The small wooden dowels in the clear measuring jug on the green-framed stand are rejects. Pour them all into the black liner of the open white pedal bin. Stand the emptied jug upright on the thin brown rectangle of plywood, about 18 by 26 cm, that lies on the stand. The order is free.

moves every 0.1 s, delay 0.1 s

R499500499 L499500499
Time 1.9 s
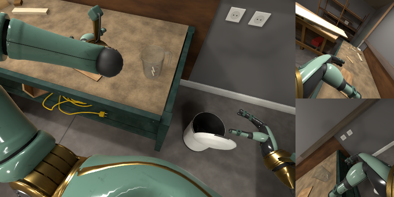C561 R567607290423521561564527572081t513490603i518589604m503590605e592542238 L455570341499531595596475509081t513510603i518411604m503411605e435527284

R499501499 L499502499
R499505499e500505501 L499505499e501506502
R499510499e499510501 L499510499e501511501
R499514499e499515501 L499515499e501516500
R499518499e500519501 L499519499e501520501
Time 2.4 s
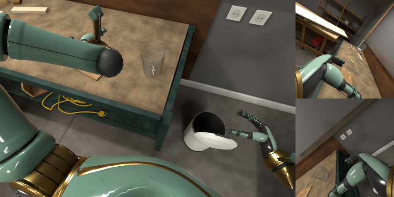C561 R567607290423521561564527572081t513490603i518589604m503590605e592541238 L455570341499531595596475509081t513510603i518411604m503411605e435526285

R499523499e501524501 L499523499e502522503
R500527499e503528502 L499527499e503523504
R500524499e502525501 L499524499e502522503
R499520499e500521500 L499520499e501521501
R499519499e499520501 L499520499e501521501
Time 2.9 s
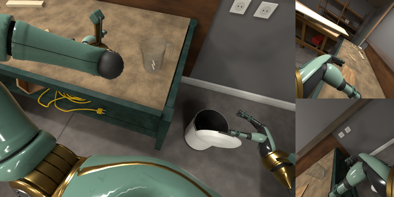C561 R567609290423521561564527572081t513490603i518589604m503590605e593542238 L455571341499531595596475509081t513510603i518411604m503411605e435526285

R499520499e500521501 L498521499e501521501
R499521499e500521501 L499521499e501521502
R499521499e500522501 L499521499e501521502
R499520500e500520501 L499520499e501521501
R499520499e500521501 L499520499e501521501
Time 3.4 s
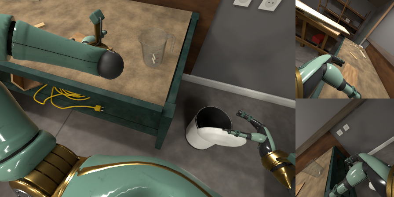C561 R567609290423521561564527572081t513490603i518589604m503590605e593544239 L455572341499531595596475509081t513510603i518411604m503411605e435528285

R499519499e499520501 L499520499e501521501
R499519499e499520501 L499520499e501521501
R499520499e500521501 L499520499e501521501
R499520499e500521501 L499521499e501521501
R500520499e500520501 L499520499e501521501
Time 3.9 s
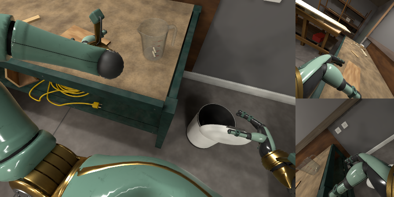C561 R567609290423521561564527572081t513490603i518589604m503590605e593542239 L455571341499531595596475509081t513510603i518411604m503411605e435526285

R500520499e500521501 L499520499e501521501
R499520499e500521501 L499520499e501521501
R499520500e500521501 L499521499e501521501
R499520500e500521501 L499521499e501521501
R499519499e500520500 L499520499e501521501
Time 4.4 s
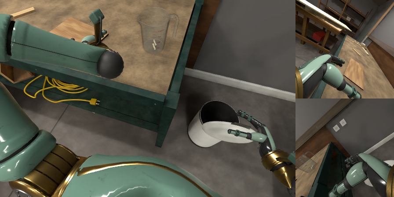C561 R567609290423521561564527572081t513490603i518589604m503590605e593542239 L455571341499531595596475509081t513510603i518411604m503411605e435526285

R499516499e498517500 L499516499e500520499
R499512499e497512500 L499512499e499517498
R499507499e498507501 L499507499e500510499
hold
hold
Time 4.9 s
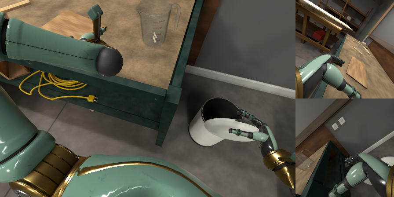C561 R567607290423521561564527572081t513490603i518589604m503590605e592541238 L455569341499531595596475509081t513510603i518411604m503411605e435527284

L504500500500502502500t500498501i500502501m500502500
L510500502499505505500t500490501i500510501m500511500
L516499503498508507500t500489501i500511501m500512500
R500500499 L520498504497511509500t500487500i500512500m500512500
L522497505497512511500t500489500i500510500m500512500
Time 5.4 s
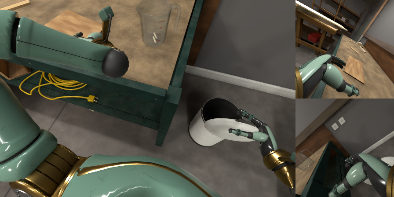C561 R567607290423521561564527572081t513490603i518589604m503590605e592542239 L460569342505533594599483501066t513500605i518422606m503421605e438526285

L524497505497513511500t500488500i500511500m500512500
L524497505497513511500t500495500i500502500m500501500
L524497505496513511500t501485498i500508499m500503499
L524496506496513511500t500499500i500502500m500502500
L524496506497513511500t500489498i500509499m500507499
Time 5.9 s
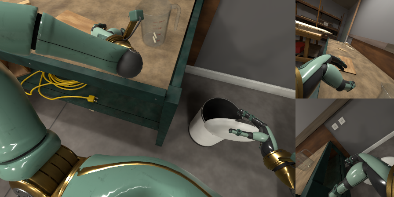C561 R567607290423521561564527572081t513490603i518589604m503590605e592541238 L475568345519543588597504478038t513484604i518434605m504432605e445524286

L524497505497513511500t499502500i500501500m500502500
L524497505497513511500t500494500i500505500m500502500
L524496506497513511500t500505501i500498501
L524496506497513511500i500498500
L524497505497513511500
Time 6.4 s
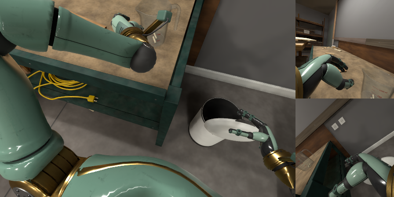C561 R567607290423521561564527572081t513490603i518589604m503590605e591541238 L489566349529553580586522454033t513482604i518438606m504436605e451523286

L524497505497513511500t500502500
L523496505497513511500
L520497505497512510500
L515498504498509507500
L510498502499506504500
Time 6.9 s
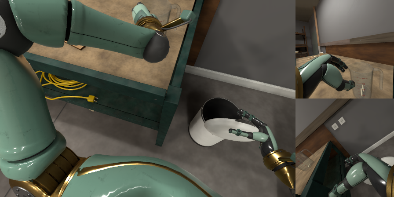C561 R567607290423521561564527572081t513490603i518589604m503590605e591541238 L502565352533565569567534435037t513485604i518436605m504436605e456523286

L504499500500503502500
L500500499
hold
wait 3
L497500499
hold
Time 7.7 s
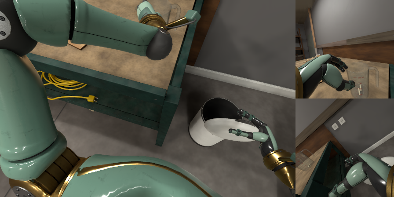C561 R567607290423521561564527572081t513490603i518589604m503590605e591541238 L504564352534566567564536432037t513485604i518436605m504436605e457524286

hold
hold
L501504508
L504508517
L507512527499501500500
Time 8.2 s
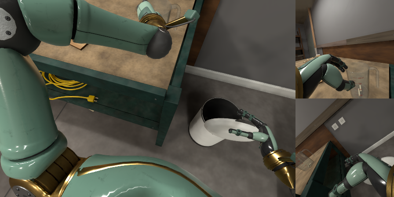C561 R567607290423521561564527572081t513490603i518589604m503590605e591541239 L504566355534566567564536432037t513485604i518436605m504436605e457524287

L509515534
L509518533
L509519527501501499500
L507519520
L506518515
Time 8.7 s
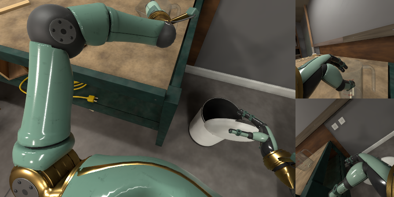C561 R567607290423521561564528572081t513490603i518589604m503590605e591541238 L510575371535566566563535431037t513486604i518436605m504436605e465534296

L505516512
L504513509
L501508504
hold
hold
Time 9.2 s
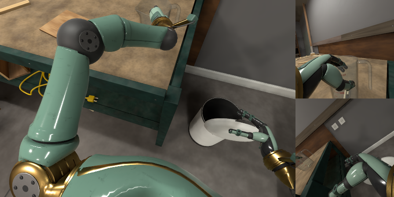C561 R567607290423521561564528572081t513490603i518589604m503590605e591541238 L512582376535566566563536431037t513486604i518436605m504436605e470542300

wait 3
L499500499t500495500i500505500m500504500
hold
Lt500495500i500505500m500504500
Lt500496500i500505500m500504500
Lt500496500i500505500m500504500
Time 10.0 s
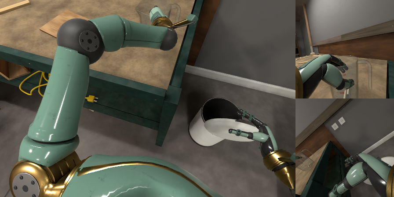C561 R567607290423521561564527572081t513490603i518589604m503590605e591541238 L512582376535566566563536431028t513481604i518441605m504440605e470542300

Lt500496500i500505500m500504500
Lt500496500i500505500m500504500
Lt500496500i500505500m500504500
Lt500496500i500505500m500504500
Lt500495500i500505500m500504500
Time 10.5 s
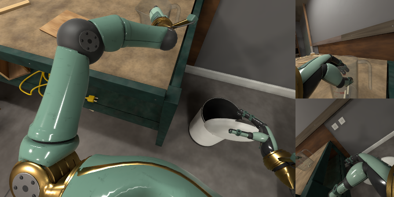C561 R567607290423521561564527572081t513490603i518589604m503590605e591541238 L512582376535566566563536431016t513475605i518448605m504446605e470542300

Lt500495500i500505500m500504500
Lt500495500i500505500m500504500
Lt500501500i500506500m500505500
Lm500505500
Lt500493498i500504498m500500499
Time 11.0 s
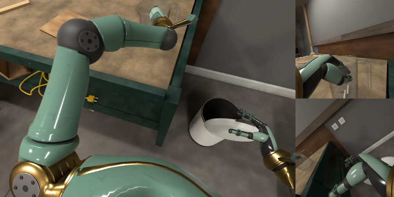C561 R567607290423521561564527572081t513490603i518589604m503590605e591541238 L512582376535566566563536431005t513471605i518455606m504452605e470542300

Lt501480493i499509496m500502498
Lt503473489i499513493m500504497
Lt502477490
L498495499i500516492
L498489499i502517492
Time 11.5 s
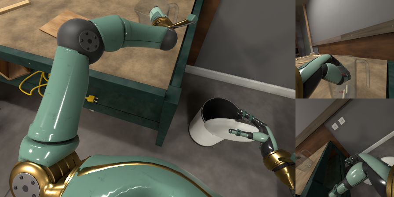C561 R567607290423521561564528572081t513490603i518589604m503590605e591541238 L512582376535566566563535431000t512466604i514456605m504457603e469541299

L499484499m500501500
L499484499t502477489i499519490m500502499
L498487498t502474487i497520489m500503498
Lt502472485i497522488m500505498
Lm500504498
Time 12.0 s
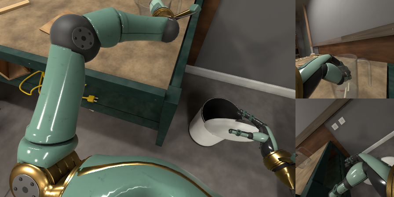C561 R567607290423521561564527572081t513490603i518589604m503590605e591541238 L512575376535566566563535431000t514467604i518456605m503457603e469539298

hold
hold
L499496498500503500500
L499492497501507500500
L498492496501512500500
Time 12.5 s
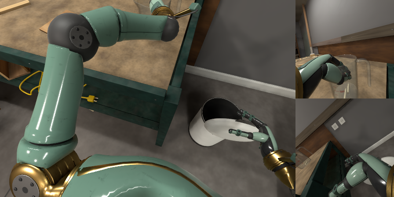C561 R567607290423521561564528572081t513490603i518589604m503590605e591541238 L512574376537566565562535430000t514466604i518456605m503458603e468538298

L497496496500516500500
L496498496500517500500i498523487m501503499
L495499496501518500500
L494501496500518500500
L494501497500518500500
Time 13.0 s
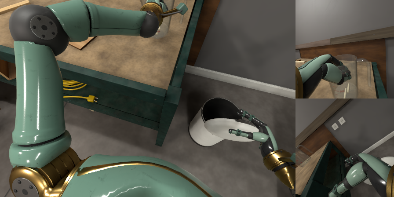C561 R567607290423521561564527572081t513490603i518589604m503590605e591541238 L512572374554566553539536415000t514466604i518456605m504457603e456535298

L493501496500518500500
L492501495501519500500
L490500493501519500500
L489500491500518500500
L488500488500518500500
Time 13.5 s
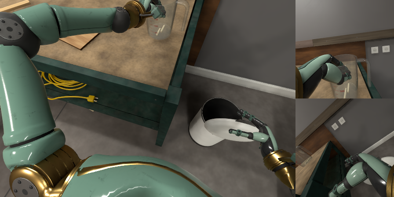C561 R567607290423521561564528572081t513490603i518589604m503590605e592541238 L509573371568566531507536407000t514466604i517456605m504457603e442539298

L488499486500518500500
L487498484500518499500
L486498481500518499500
L485499477501518500500
L485498474501519500500
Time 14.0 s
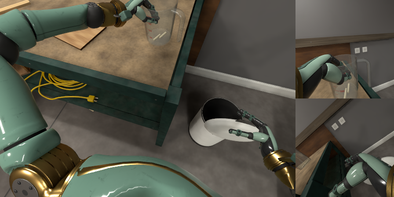C561 R567607290423521561564527572081t513490603i518589604m503590605e592541238 L503573362575566506475536410000t514466604i517456605m504458603e432542296

L484498473500519500500
L484498473500518500500t501472485m500502499
L485499474500517500500
L486502476500516500500e496503499
L490505482500513500500
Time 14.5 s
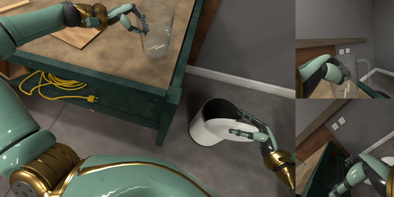C561 R567607290423521561564527572081t513490603i518589604m503590605e592541238 L495572348573566481447536424000t513466604i517456605m504457603e424544292

L494506489500508500500
L497504494500504500500
hold
hold
hold
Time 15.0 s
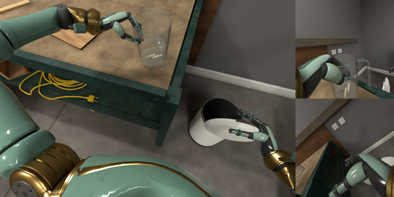C561 R567607290423521561564527572081t513490603i518589604m503590605e592541238 L491575342569566471437536432000t513466604i517456605m504457603e422546292

hold
hold
L502499498
hold
hold
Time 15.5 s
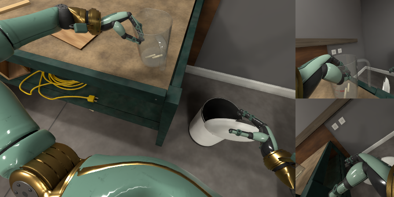C561 R567607290423521561564527572081t513490603i518589604m503590605e592541238 L492574342569566471437536431000t513466604i517456605m504457603e423545292

hold
L500503500500502501500
L500508501499504502500
L500511501499505502500
L499512500500504502500
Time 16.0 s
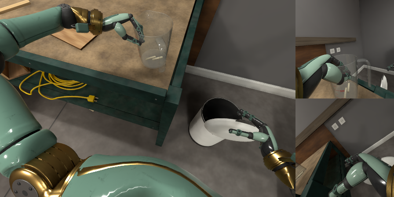C561 R567607290423521561564527572081t513490603i518589604m503590605e592541238 L492577343566567467433534434000t513466604i517456605m504457603e424546294

L499512500500502502500
L500509499500501501500
L500505498i498524486m500501500
hold
hold
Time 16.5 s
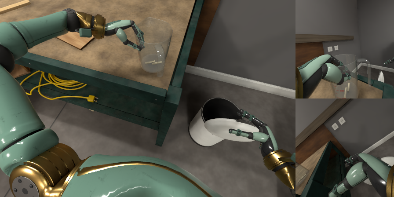C561 R567607290423521561564527572081t513490603i518589604m503590605e592541238 L492582343564568465430532436000t513466604i517456605m504457604e426548296

Rt500504501i500496501m500496500 Lt501479490i498518491
Rt500512501i500488501m500488500 Lt500492497i500507497m500501499
Rt500508501i500494501 Lt500501500i500499500m500499500
Rt500505500i500496500m500495500 Lt500502500i499498500m500498500
Rt500502500 Lt500502500i499497500m500496500
Rt500513501i500491501m500496500 Lt500503500i500496500m500495500
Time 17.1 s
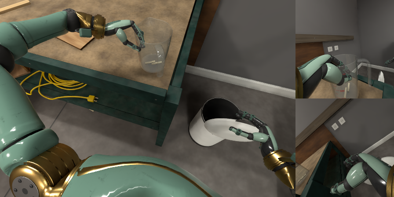C561 R567607290423521561564527572067t513499605i518580606m503579605e592541238 L492582343564569465430532436002t513469604i518454606m504455604e426548296

Rt500502500i500500499m500499500 Lt500512500i500487500m500487501
Rt500512500i500493500m500495500 Lt500516500i500483500m500480501
Rt500495499i500502499m500501500 Lt500512500
Rm500501500 Lm500493501
Li500498500
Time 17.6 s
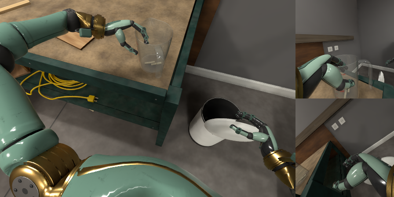C561 R567607290423521561564527572057t513506605i518575605m503576605e592541238 L492582343564568465430532436036t513484604i518437606m504435605e426548296

Lm500502500
Rt500499500 L499498499
L495492502
L489485504
L483477505
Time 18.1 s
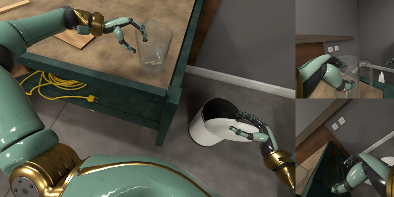C561 R567607290423521561564527572063t513501604i518577605m503577605e592541238 L490579344564568465430532436037t513485604i518436606m504436605e426548296

R499500500 L478472506
R494499505501499497500 L470472503500499499500
R488498511502498493500 L463473499500498499500
R480496518502498489500 L458474497501497498500
R474495523502497486500 L456475495501497498500
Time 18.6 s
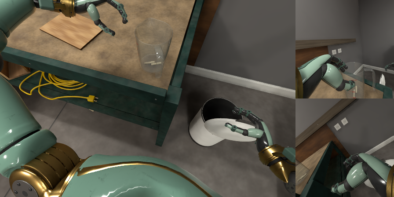C561 R563606294424525560565521573063t513501604i518577605m503577605e591541240 L474565346565568467432533434037t513485604i518436606m504436605e424545293

R472493526503496484500 L457477495500498498500
R471492527503495483500 L462479495500498499500
R471492527502494484500 L472484495500498499500
R472491526501493484500 L481489495500499499500
R474489525501493484500 L491495496
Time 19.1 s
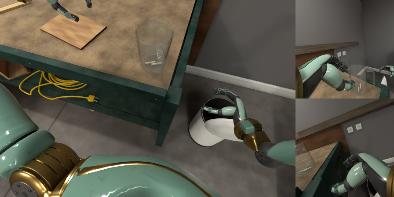C561 R548603308429545554560499580063t513501604i518577605m503577605e580536253 L455554344569566470437536431037t513485604i518436606m504436605e422546291

R475487524501492484500
R476485523501491485500 L502500497
R478484522501491485500
R480483521500490486500
R481482519499489487500
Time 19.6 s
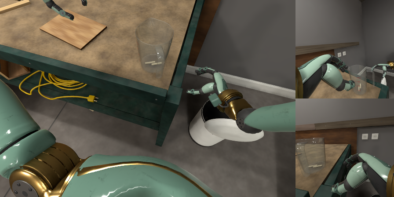C561 R535596321438565543544483588063t513501604i518577605m503577605e560527258 L453553344569566470437536431037t513485604i518436606m504436605e423546292

R484481517499488488500
R487479515499487489500
R489478512498485490500
R491477509498484492500
R494476506499484493500
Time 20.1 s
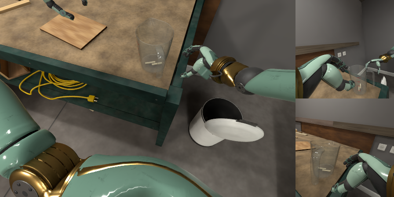C561 R527586330444579525515480597063t513501604i518577605m503577605e560524254 L454553344569566470437536431037t513485604i518436606m504436605e423546292

R500474506500485493500
R506472504500485495500
R507472500500484497500 L501500497
R506474496500483498500
R505476494500484499500
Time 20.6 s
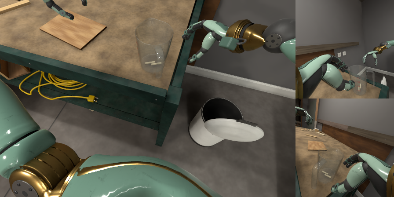C561 R528571332448585509484480597063t513501604i518577605m503577605e581541256 L453553344569566470436536431037t513485604i518436606m504436605e423546292

R504482494500487500500
R504488495501491501500
R502494497
R501498498500499500500
R500500498
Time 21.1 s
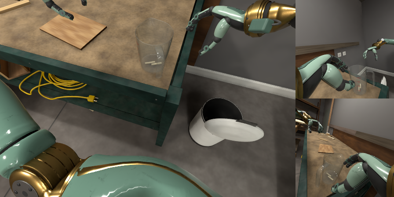C561 R530564330447585500468480593063t513501604i518577605m503577605e582545259 L453553344569566470437536431037t513485604i518436606m504436605e423546292

hold
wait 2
R501500498 L502500497
R501500497 L503500496
hold
hold
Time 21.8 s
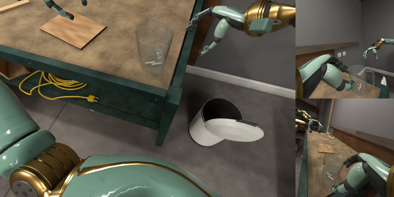C561 R530564330447585500468480593063t513501604i518577605m503577605e582545259 L454553344569566470437536431037t513485604i518436606m504436605e422546292

hold
R492503499500501500500
R482507500500503500500
R472511501500504500500
R466514502501505500500
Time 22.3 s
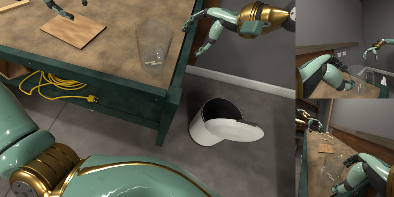C561 R524566330447585501471481594063t513501604i518577605m503577605e579543260 L454553344569566470437536431037t513485604i518436606m504436605e422546292

R468517501501505500500
R475520500 L501500497
R482522500500501501500
R488521500
R492518499
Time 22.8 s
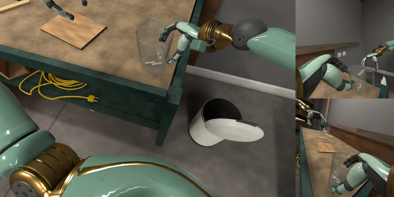C561 R511575332447585504476480595063t513501604i518577605m503577605e573540263 L454553344569566470437536431037t513485604i518436606m504436605e423546292

R494515498e495505507
R496509498e497505506
Re498504504
hold
hold
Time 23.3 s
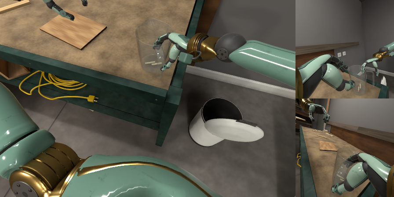C561 R508582332447585504476480595063t513501604i518577605m503577605e571541265 L454553344569566470437536431037t513485604i518436606m504436605e422546291

Rt500504500i500495500m500496500
Rt500512500i500487500m500488500
Rt500512500i500487500m500488500
Rt500511500i500488500m500488500
Rt500504500i500497500m500499500
Rt501517498i500490499m500498499
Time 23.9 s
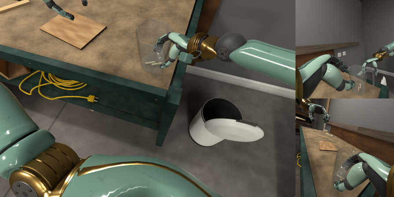C561 R508582332447585504476480595044t513509605i518567605m503566606e571541265 L454553344569566470437536431037t513485604i518436606m504436605e422546291

Rt502530493i499483496m500494497
Rt503533491i499479495m500491497
R500499498t503533490i500476494m500488497
R500492499i500476494
R501485499
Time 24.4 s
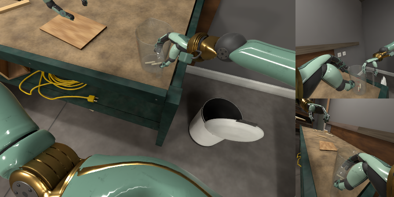C561 R508582332447585504476480595042t513512605i517567605m503566605e571541265 L454553344569566470437536431037t513485604i518436606m504436605e422546291

R501483498
R501484498
R501490498
R500496498
hold
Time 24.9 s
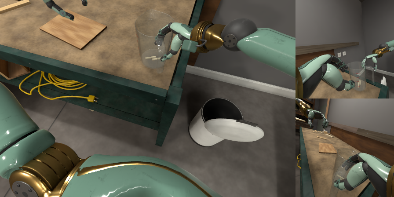C561 R508575332447585504476480595042t513512604i517567605m503566605e571539264 L454553344569566470437536431037t513485604i518436606m504436605e422546291

hold
R508494497501501498500
R518488496500500496500
R531488494499500494500
R542491492499500491500
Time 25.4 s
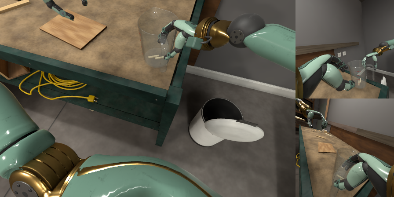C561 R511572331450587504475481595042t513512604i517567605m503565605e572538262 L454553344569566470437536431037t513485604i518436606m504436605e423546291

R548494491499500489500t501533491e515503491
R550497491498500488500e514505492
R551501492497500486500e511504492
R551504492497500485500
R550508491497501484500
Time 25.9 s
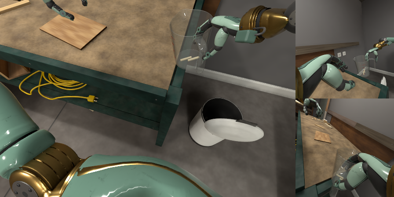C561 R537570328469595501472490596042t512512604i517566605m503566605e581539255 L453553344569566470437536431037t513485604i518436606m504436605e422546291

R549512491497501483500
R548516492497502482500
R547519492497502482500
R545522492497502482500
R544524493497502481500e505507500
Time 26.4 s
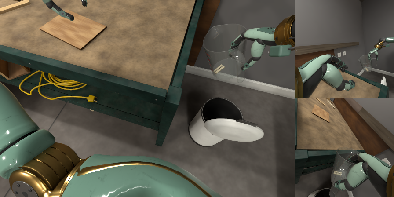C561 R564578324499600495474505596042t511511604i518566605m503566605e585539251 L453553344569566470437536431037t513485604i518436606m504436605e422546291

R544525493496502482500t505533490
R543527492496502483500
R543528492497501484500
R543528492497501485500
R544528491497501487500
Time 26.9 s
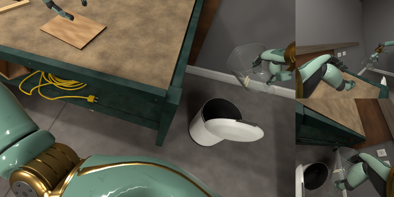C561 R589592320529595488481519596042t512512604i518566605m503566605e588543249 L453553344569566470437536431037t513485604i518436606m504436605e422546291

R543528491498500489500
R543528491499500490500e508518502
R543528490499499491500e508520502
R543529490498499490500e505519504
R540529490497499487500e502517508
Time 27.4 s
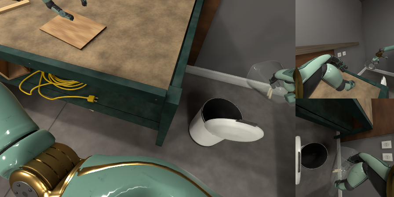C561 R613607316547587483485527595042t512512604i518566605m504566605e592551248 L453553344569566470437536431037t513485604i518436606m504436605e422546292

R530527493497500484500e499515512
R518522496497500482500
R505517498496499482500
R495512500496499482500
R488509502497500482500
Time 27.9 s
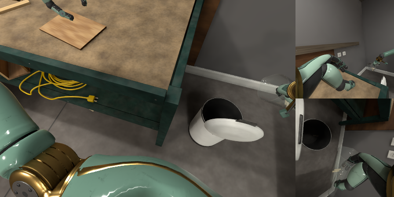C561 R628620313570568478494537593042t512512604i518566605m504566605e591556253 L453553344569566470437536431037t513485604i518436606m504436605e422546291

R486507502497500483500
R486505502497500485500
R487504501497500486500
R489504501498500488500
R490504501498500489500t505533490
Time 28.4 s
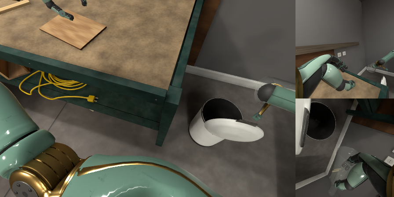C561 R622623314587542474506543590042t512512604i518566605m504566605e584557262 L453553344569566470437536431037t513485604i518436606m504436605e422546291

R491504501498500490500
R491504501498500490500
R491504500497500489500
R491504500497500489500
R491504501498500490500
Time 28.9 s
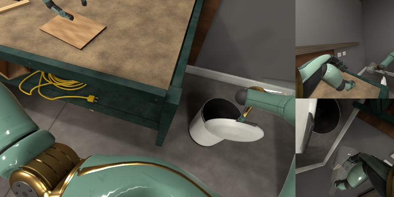C561 R617625315593523473515545588042t512512604i518566605m504566605e577562270 L453553344569566470437536431037t513485604i518436606m504436605e422546291

R492504501498500490500
R492504500498500490500
R491505500498500489500
R491505500498500489500
R492505500498500490500e488524504
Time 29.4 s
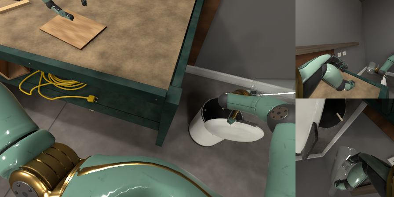C561 R612627317596503472524545586042t512512604i518566605m504566605e569570275 L453553344569566470437536431037t513485604i518436606m504436605e422546291

R493505500498500490500
R493506500498499490500
R494505500498499491500t506533490
R495503500499500493500
R497501499500500496500
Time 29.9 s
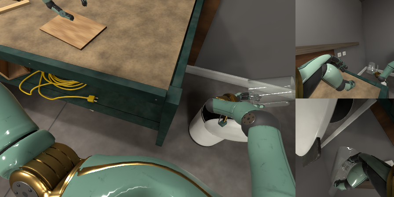C561 R608629318595484473532544584042t512512604i518566605m504566605e562581276 L453553344569566470437536431037t513485604i518436606m504436605e422546291

hold
hold
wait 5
R500499497
hold
hold
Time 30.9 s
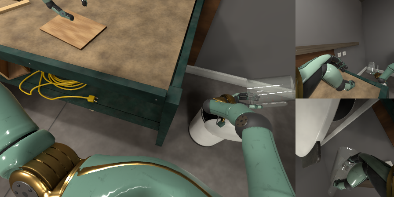C561 R607630318594481473533543584042t514512604i518566605m504565605e561583276 L453553344569566470437536431037t513485604i518436606m504436605e422546291

Rt503533490
R501498498
R503495498501500503500
R506491497502500507500
R509487496503501512500
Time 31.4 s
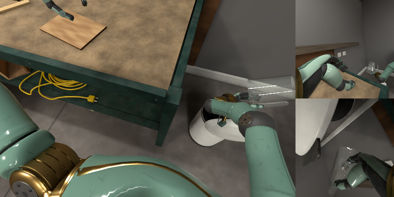C561 R608628318595484473531544584042t513512604i518566605m504566605e562582276 L453553344569566470437536431037t513485604i518436606m504436605e422546291

R512484495504501515500
R513482495505500517500
R512482496505500518500
R511483496505501518500
R510484496505501518500e522479481
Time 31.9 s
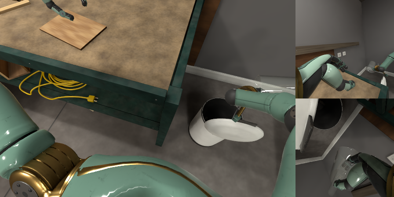C561 R614621316595516472518545587042t513512604i518566605m504566605e573563272 L453553344569566470437536431037t513485604i518436606m504436605e422546291

R508484497505501518500e521483479
R507485497505501518500
R504485498505501518500
R501485498505501517500
R496484499505502517500
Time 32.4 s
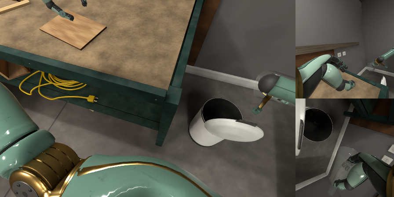C561 R617614316582550474504541591042t513512604i518566605m504566605e584552261 L453553344569566470437536431037t513485604i518436606m504436605e422546291

R489483501505502517500
R476479504506503517500
R465476506505504516500
R458474507505504515500e493491502
R455473507505504515500e492492503
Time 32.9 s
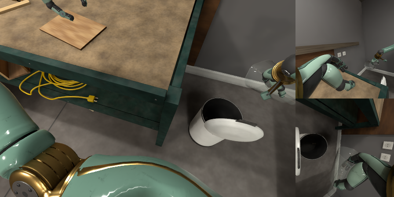C561 R604603318560576476496533594042t513512604i518566605m504566605e586546255 L453553344569566470437536431037t513485604i518436606m504436605e422546291

R455472506505503515500e491491504
R455472506506503515500
R455472505507503517500
R455472504507502518500
R456473504507502517500
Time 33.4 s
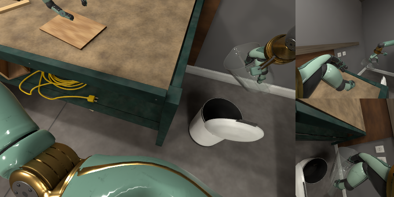C561 R578588322533593483493521598042t513512604i518566605m504565605e582539254 L453553344569566470437536431037t513485604i518436606m504436605e422546291

R457474504507502517500
R456475505507502518500e494498505
R455476505507501518500
R454480505507500518500
R453482505507500518500t502533490
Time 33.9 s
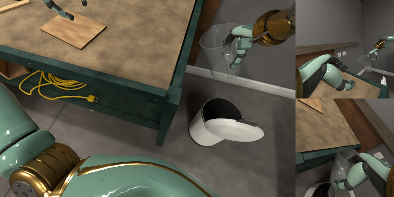C561 R553575326501600495491505599042t514512604i518566605m503565605e578536254 L453553344569566470436536431037t513485604i518436606m504436605e422546291

R452486506507500518500
R451490507508499518500
R450496509508497518500e492508515
R450501509507496518500
R452506509506495517500
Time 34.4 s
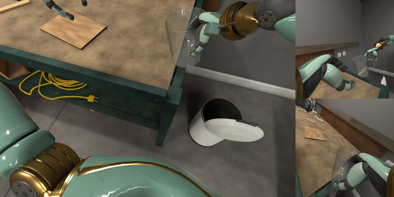C561 R525569331468595507489489599042t513512604i517566605m503565605e574535258 L454553344569566470437536431037t513485604i518436606m504436605e422546292

R456510508505495516500
R468513506504497512500
R481513502503498507500
R491509500
hold
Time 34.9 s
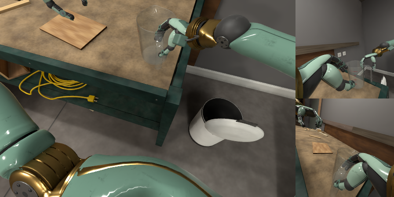C561 R506574335449585510486480597042t513511604i517566605m503565605e569539265 L454553344569566470437536431037t513485604i518436606m504436605e423546291

hold
R501500498
hold
hold
hold
R501500499
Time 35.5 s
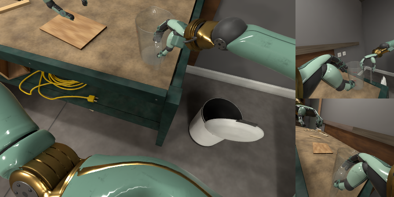C561 R506574335449585510486480597042t513511604i517566605m503565605e568539265 L454553344569566470437536431037t513485604i518436606m504436605e422546291

hold
hold
R501500498501500501500
hold
R500504498500499500500
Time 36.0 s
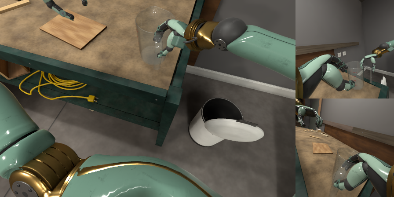C561 R506574335448585510486480597042t513511604i517566605m503565605e569539265 L454553344569566470437536431037t513485604i518436606m504436605e423546291

R500512499498498499500
R500517499497498499500t501533490
R500516499
R500510498500499500500
R500504497
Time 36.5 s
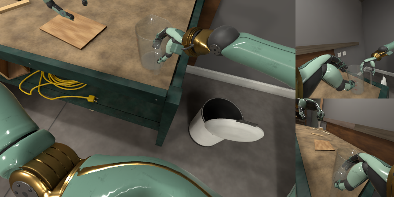C561 R506581335449586506483483597042t512511604i517566605m503565605e568542267 L454553344569566470437536431037t513485604i518436606m504436605e422546291

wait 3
Rt502517497i500488498m500494499
Rt500501500i500500501m500499500
Rt500499500i500502500m500502500
Rt500498500i500503500m500503500
Rt500497500i500503500m500504500
Rt501493500i500507500m500507500
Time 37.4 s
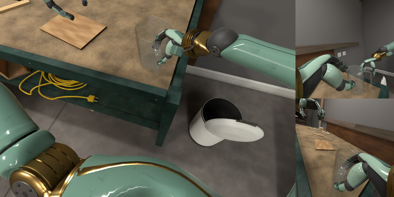C561 R506582335449586506483483597047t511509604i517568606m503567606e569543268 L454553344569566470437536431037t513485604i518436606m504436605e422546291

Rt501491500i500509500m500509500
Rt501494500i500506500
R501500498t501498500
hold
R503496498
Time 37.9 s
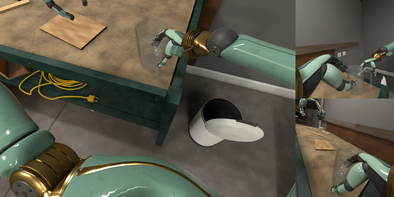C561 R506582335449586506483483597064t512500604i518577606m503577606e569543268 L454553344569566470437536431037t513485604i518436606m504436605e423546291

R506487498
R511478497
R516472494t500501500
R522471489e514499491
R529474483e520500485
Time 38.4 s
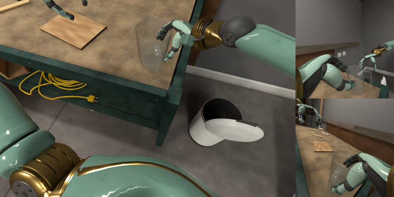C561 R510573334449586506483483597064t513501604i518577606m503577606e572541265 L454553344569566470437536431037t513485604i518436606m504436605e423546291

R535479478501501500500e524500479
R538481475
R540482473501501501500 L505503498500499500500
R540483472 L511509501500498500500
R539484473500501500500 L518515504500497500500
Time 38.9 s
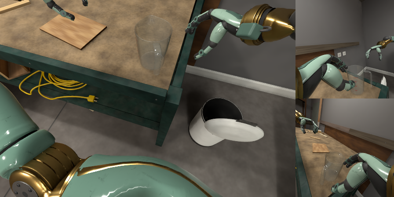C561 R529561323448585508485481597063t513501604i518577606m503577606e585541251 L454553344569566470437536431037t513485604i518436606m504436605e422546291

R537485475 L524520508501496500500
R531488479500500500500 L523520508501496500500
R522491484 L518515506500497500500
R513495490 L512509503500498500500
R505498495500500499500 L505504500
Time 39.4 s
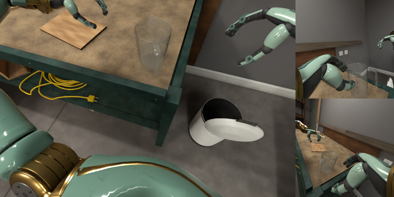C561 R547553312448585510486480597063t513501604i518577606m503577606e593544239 L464562348571565474441536428037t513485604i518436606m504436605e420547290

hold
hold
hold
hold
hold
L501499499
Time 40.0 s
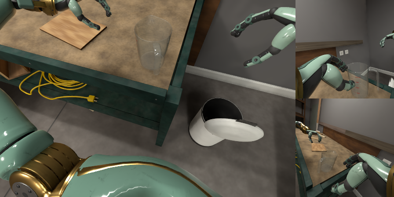C561 R548553311448585510485480597063t513501604i518577606m503577606e594544238 L466563349571566475442536427037t513485604i518436606m504436605e420547290

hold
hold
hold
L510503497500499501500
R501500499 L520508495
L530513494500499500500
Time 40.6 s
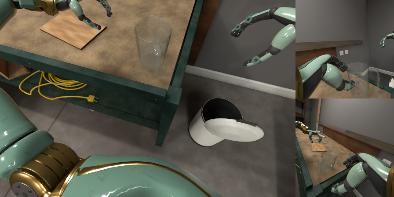C561 R548553311448585510485480597063t513501604i518577606m503577606e594544238 L467564349571566475442536427037t513485604i518436606m504436605e420546290

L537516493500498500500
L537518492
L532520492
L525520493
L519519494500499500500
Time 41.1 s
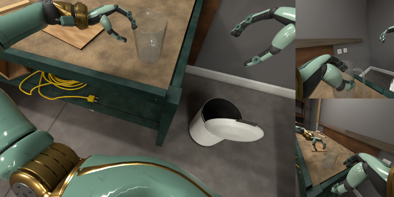C561 R548553311448585510485480597063t513501604i518577606m503577606e593544238 L485573346571566476443535426037t513485604i518436606m504436605e420546290

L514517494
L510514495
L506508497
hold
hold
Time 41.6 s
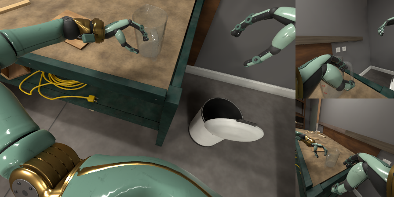C561 R548553311448585510485480597063t513501604i518577606m503577606e593544238 L492581344571566477443535425037t513485604i518436606m504436605e421549292

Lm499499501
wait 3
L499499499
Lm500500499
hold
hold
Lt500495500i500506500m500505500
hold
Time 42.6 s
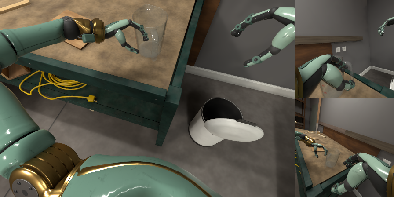C561 R548553311448585510485480597063t513501604i518577606m503577606e593544238 L492581344571566477443535426037t513485604i518436606m503436605e421549292

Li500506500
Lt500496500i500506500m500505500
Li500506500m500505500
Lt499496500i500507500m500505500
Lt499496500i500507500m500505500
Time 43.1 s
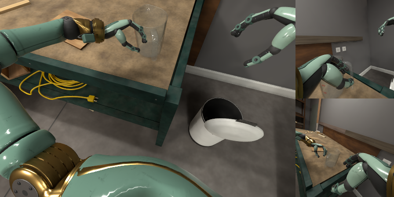C561 R548553311448585510485480597063t513501604i518577606m503577606e593544238 L492581344571566477443535426021t513479604i518446606m503444605e421549292

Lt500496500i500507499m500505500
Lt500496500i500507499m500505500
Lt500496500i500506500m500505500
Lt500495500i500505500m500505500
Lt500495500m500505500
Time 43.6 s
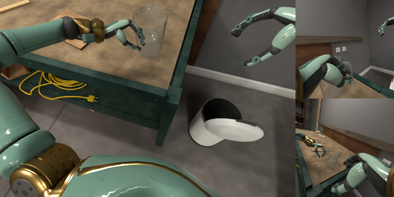C561 R548553311448585510485480597063t513501604i518577606m503577606e593544238 L492581344571566477443535426008t513474604i518455606m503451605e421549292

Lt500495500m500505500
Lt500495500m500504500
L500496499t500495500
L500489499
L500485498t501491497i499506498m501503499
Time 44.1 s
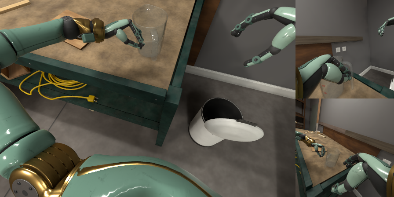C561 R548553311448585510485480597063t513501604i518577606m503577606e593544238 L492581344571566477443535426000t513467605i518458605m503458605e421548292

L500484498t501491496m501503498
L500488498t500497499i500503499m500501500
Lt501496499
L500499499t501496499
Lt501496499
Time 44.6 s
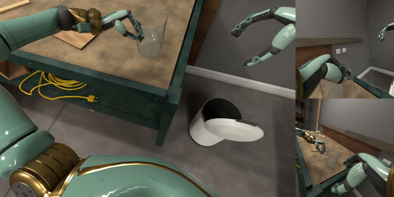C561 R548553311448585510485480597063t513501604i518577606m503577606e593544238 L492574344571566477443535426000t512466605i518458605m503459605e421545291

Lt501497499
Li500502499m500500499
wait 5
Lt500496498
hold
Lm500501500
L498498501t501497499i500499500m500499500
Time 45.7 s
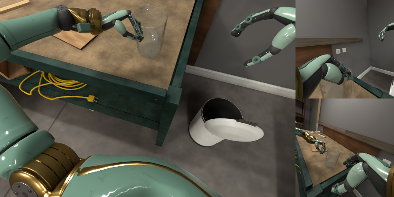C561 R548553311448585510485480597063t513501604i518577606m503577606e593544238 L492574344571566477443535426000t512467604i518460605m503459605e422545291

L494495506t501505500i501490502m500492501
L488492512t500515501i502478503m499481503
L481489520500499499500t500519500i501475501m500480500
L477486525i500482500
L477485526t500507500i499489498m501493499
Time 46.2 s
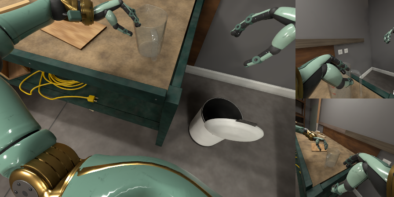C561 R548553311448585510485480597063t513501604i518577606m503577606e593544238 L485570352572565477444536425029t512482605i519441608m503441606e424546293

L480487522501499500500t501502500i499497498
L485490516
L491493509500499500500
R500500498 L496497502
hold
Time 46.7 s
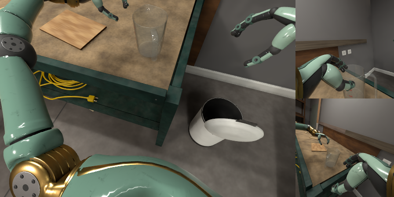C561 R548553311448585510485480597063t513501604i518577606m503577606e593544238 L477565362572566478445536425037t513486604i518436605m504436605e434550301

hold
hold
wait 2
L501501497
L501501496
L501500496
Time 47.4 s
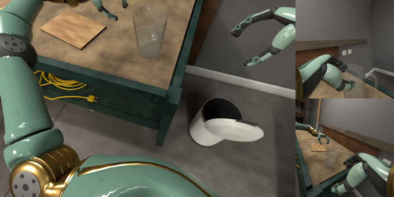C561 R548553311448585510485480597063t513501604i518577606m503577606e593544238 L477565362572566478445536425037t513486604i518435605m504436605e434550301

hold
hold
L508506500
L516512502
L522519501
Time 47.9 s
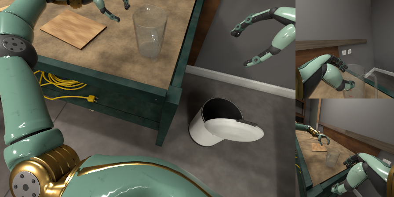C561 R548553311448585510485480597063t513501604i518577606m503577606e593544238 L479567362572566478445536425037t513486604i518435605m504436605e434550301

L523523498500499500500
L519523494
L515520492
L511517492
L508515492
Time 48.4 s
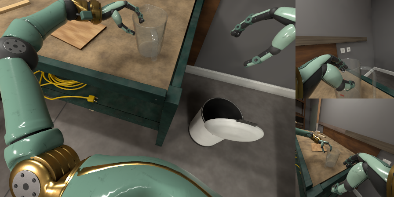C561 R548553311448585510485480597063t513501604i518577606m503577606e593544238 L489579361573565479445536424037t513486604i518435605m504436605e433552301

L505508495
L502502497
hold
hold
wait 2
L500499499
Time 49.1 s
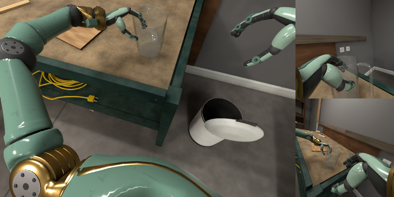C561 R548553311448585510485480597063t513501604i518577606m503577606e593544238 L491581360572566479445536424037t513486604i518435605m504436605e432552301

hold
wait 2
Lt500494500i500505500m500505500
hold
Lt500494500i500505500m500505500
Lt500495500i500505500m500505500
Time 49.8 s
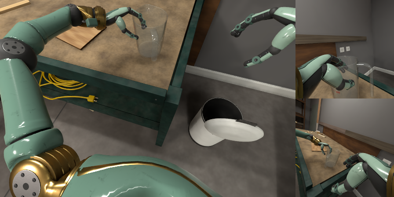C561 R548553311448585510485480597063t513501604i518577606m503577606e593544238 L491581360572566479445536424030t513482605i518439605m504440605e432553301

Lt500496500i500505500m500505500
Lt500496500i500505500m500505500
Lt500496500i500505500m500505500
Lt500496500i500505500m500505500
Lt500495500i500505500m500505500
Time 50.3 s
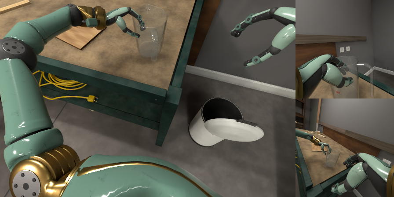C561 R548553311448585510485480597063t513501604i518577606m503577606e593544238 L491581360572566479445536424016t513476605i518446605m504447605e432553301

Lt500495500i500506500m500506500
L499500498t500495500i500506500m500506500
Lt499500500i500506500m500500499
Lt500495499i500504499m500502499
Lt501488496i499507496m500504498
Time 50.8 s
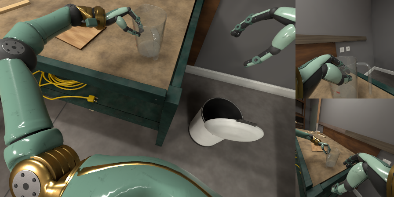C561 R548553311448585510485480597063t513501604i518577606m503577606e593544238 L491581360572566479445536424003t513470605i518454606m504454605e432553301

Lt502483494i499509495m500506498
Lt502482492i499511494m500505497
L500495498t502480491i499513494m500505498
L500488498i498514494
L500484498t501478489i498516492m500506497
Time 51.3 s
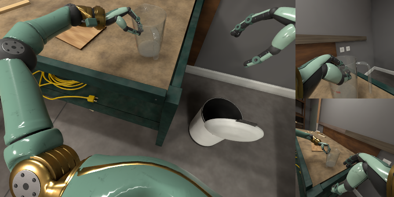C561 R548553311448585510485480597063t513501604i518577606m503577606e593544238 L490581360572566479445535424000t514467604i519455605m503457604e432552301

L501483498t501475487i495517491m501506496
L501487498t501472485i495517491m501508495
Li498519490
Li498521489m500506497
hold
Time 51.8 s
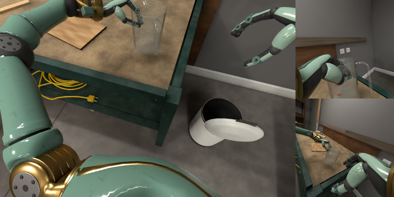C561 R548553311448585510485480597063t513501604i518577606m503577606e593544238 L491574360572566479445535424000t515466603i518455605m504458603e433549300

hold
L492495500501497500500
L483491504501493500500
L471493510500489500500
L462498516500485500500
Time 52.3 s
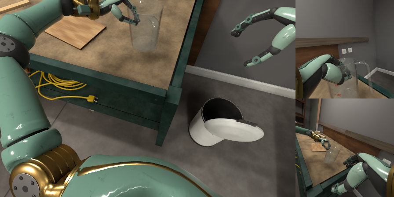C561 R548553311448585510485480597063t513501604i518577606m503577606e593544237 L487572362573566483449536422000t515466604i517455605m504458604e431548299

L456501519500483500500
L455502519501482500500
L454501519501482500500
L454499517500482500500t500474486
L454498514500481500500
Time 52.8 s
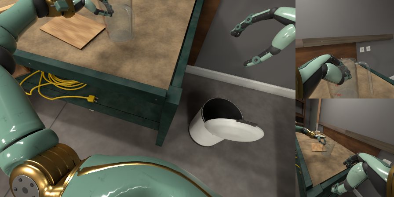C561 R548553311448585510485480597063t513501604i518577606m503577606e594544238 L464573373575566506476536410000t514466604i517455605m504458604e425550296

L454496512501481500500
L452494510501481501500
L452494508500482501500
L454495506500483500500
L459497506500484500500
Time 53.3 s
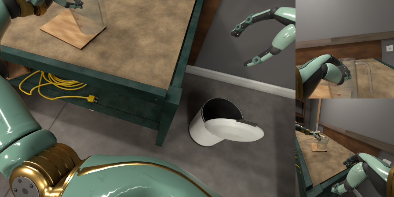C561 R548553311448585510485480597063t513501604i518577606m503577606e594544238 L437571381569566531508535407000t514466604i517455605m504458604e421552294

L470501504501488500500
L483505502501492501500
L493504500t499474486
hold
hold
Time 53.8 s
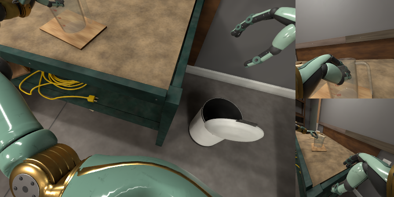C561 R548553311448585510485480597063t513501604i518577606m503577606e594544237 L422572385561566544526536410000t514466604i517455605m504458604e421555294

hold
hold
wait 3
Le499506502
hold
Le498506501
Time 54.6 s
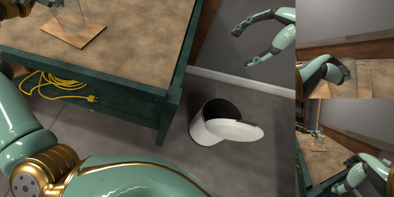C561 R548553311448585510485480597063t513501604i518577606m503577606e594544238 L422572385561566544525536410000t514466604i517455605m504458604e421556295

hold
Lt498474486e499506502
hold
L501502496502502501500
L501505496503505502500
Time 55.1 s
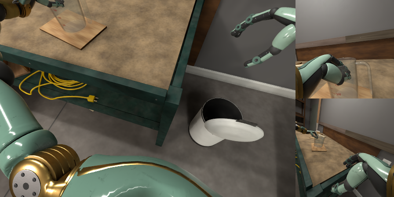C561 R548553311448585510485480597063t513501604i518577606m503577606e594544238 L422572385561566544526536410000t513466603i517455605m504458604e419558294

L500508497504506502500
L502511495505506502500e520520517
L503512495504504501500e509515508
L503511496502502501500e497506498
L502506495e494501497
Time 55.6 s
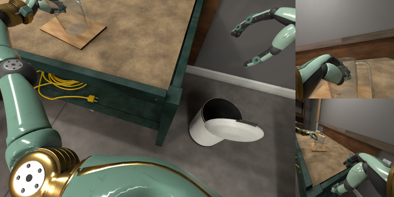C561 R548553311448585509485480597063t513501604i518577606m503577606e594544237 L422578384563565542516542411000t513466603i517455605m504458604e425565300

hold
L501500496501500500500
hold
L502500498
Lt498480490i499516492m500506497
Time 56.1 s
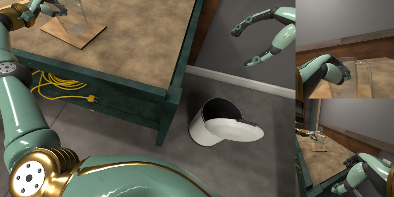C561 R548553311448585510485480597063t513501604i518577606m503577606e594544238 L421579384563565542515543411000t513466603i517456605m504457604e423565298

Lt499493497i500506498m500502499
Lt500501500i500499500m500499500
Lt500502500i500498500m500498500
Lt500503500i500497500m500497500
Lt499504500i500496500m500496500
Lt499512500i500487499m500485500
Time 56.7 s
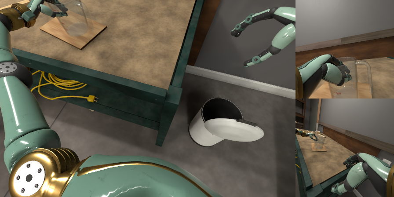C561 R548553311448585510485480597063t513501604i518577606m503577606e594544238 L422579384563565542515543411003t513469604i517452605m503455604e423565298

Lt500515501i500482499m501479500
Li500487500m500483500
Lt500507500m500493500
Li500499501m500500501
Li500501500
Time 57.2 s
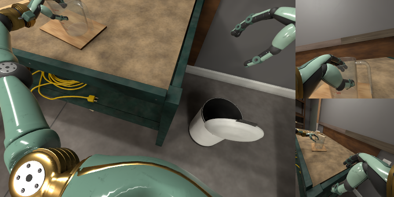C561 R548553311448585510485480597063t513501604i518577606m503577606e594544238 L422579384563565542515543411037t513484604i518435605m504434604e423565298

Li500501500
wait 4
L502492497499497500500
L503485496499494500500
L504477492500492500500
L506469489500490501500
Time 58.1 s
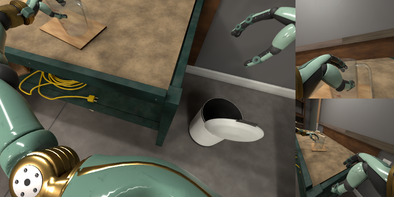C561 R548553311448585509485480597063t513501604i518577606m503577606e594544238 L422576384562565544519542411037t513485604i518436605m504436605e417561293

L511469483500490501500e482484473
L517474476501493500500e482491472
L520478472501496499500e485494474
L519483473e488505481
L516487476500499500500
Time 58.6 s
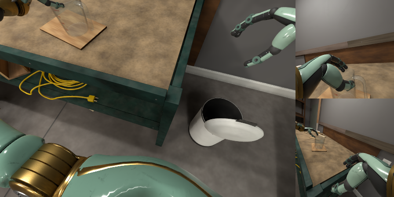C561 R548553311448585509485480597063t513501604i518577606m503577606e594544238 L428563376554565553532543416037t513485604i518436605m504436605e407554278

L513487479500498500500
L511487480500497500500
L511489481500497500500
L509491484
hold
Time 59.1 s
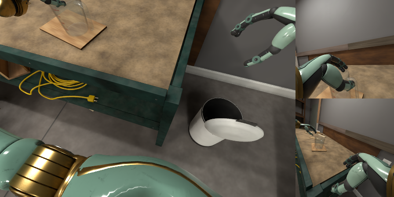C561 R548553311448585509485480597063t513501604i518577606m503577606e594544238 L435556365552565556536543417037t513485604i518436605m504436605e403563274

L501499497
L500500499500500500500
hold
hold
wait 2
L502499498
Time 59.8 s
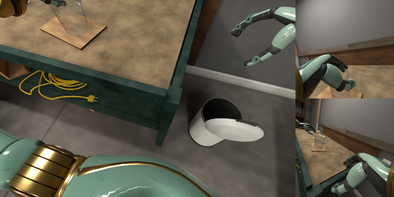C561 R548553311448585510485480597063t513501604i518577606m503577606e594544238 L436554363551565556536543417037t513485604i518436605m504436605e403564274

hold
L501500498
hold
hold
hold
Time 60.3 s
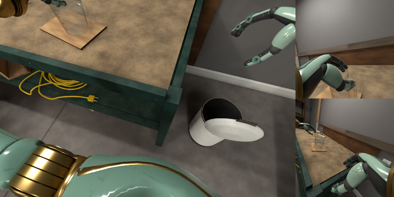C561 R548553311448585510485480597063t513501604i518577606m503577606e594544238 L436554363551565556536543417037t513485604i518436605m504436605e403564274

hold
hold
hold
hold
hold
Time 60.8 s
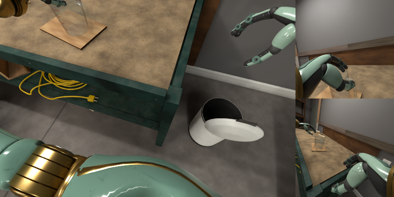C561 R548553311448585510485480597063t513501604i518577606m503577606e594544238 L436554363551565556536543417037t513485604i518436605m504436605e403564274

done
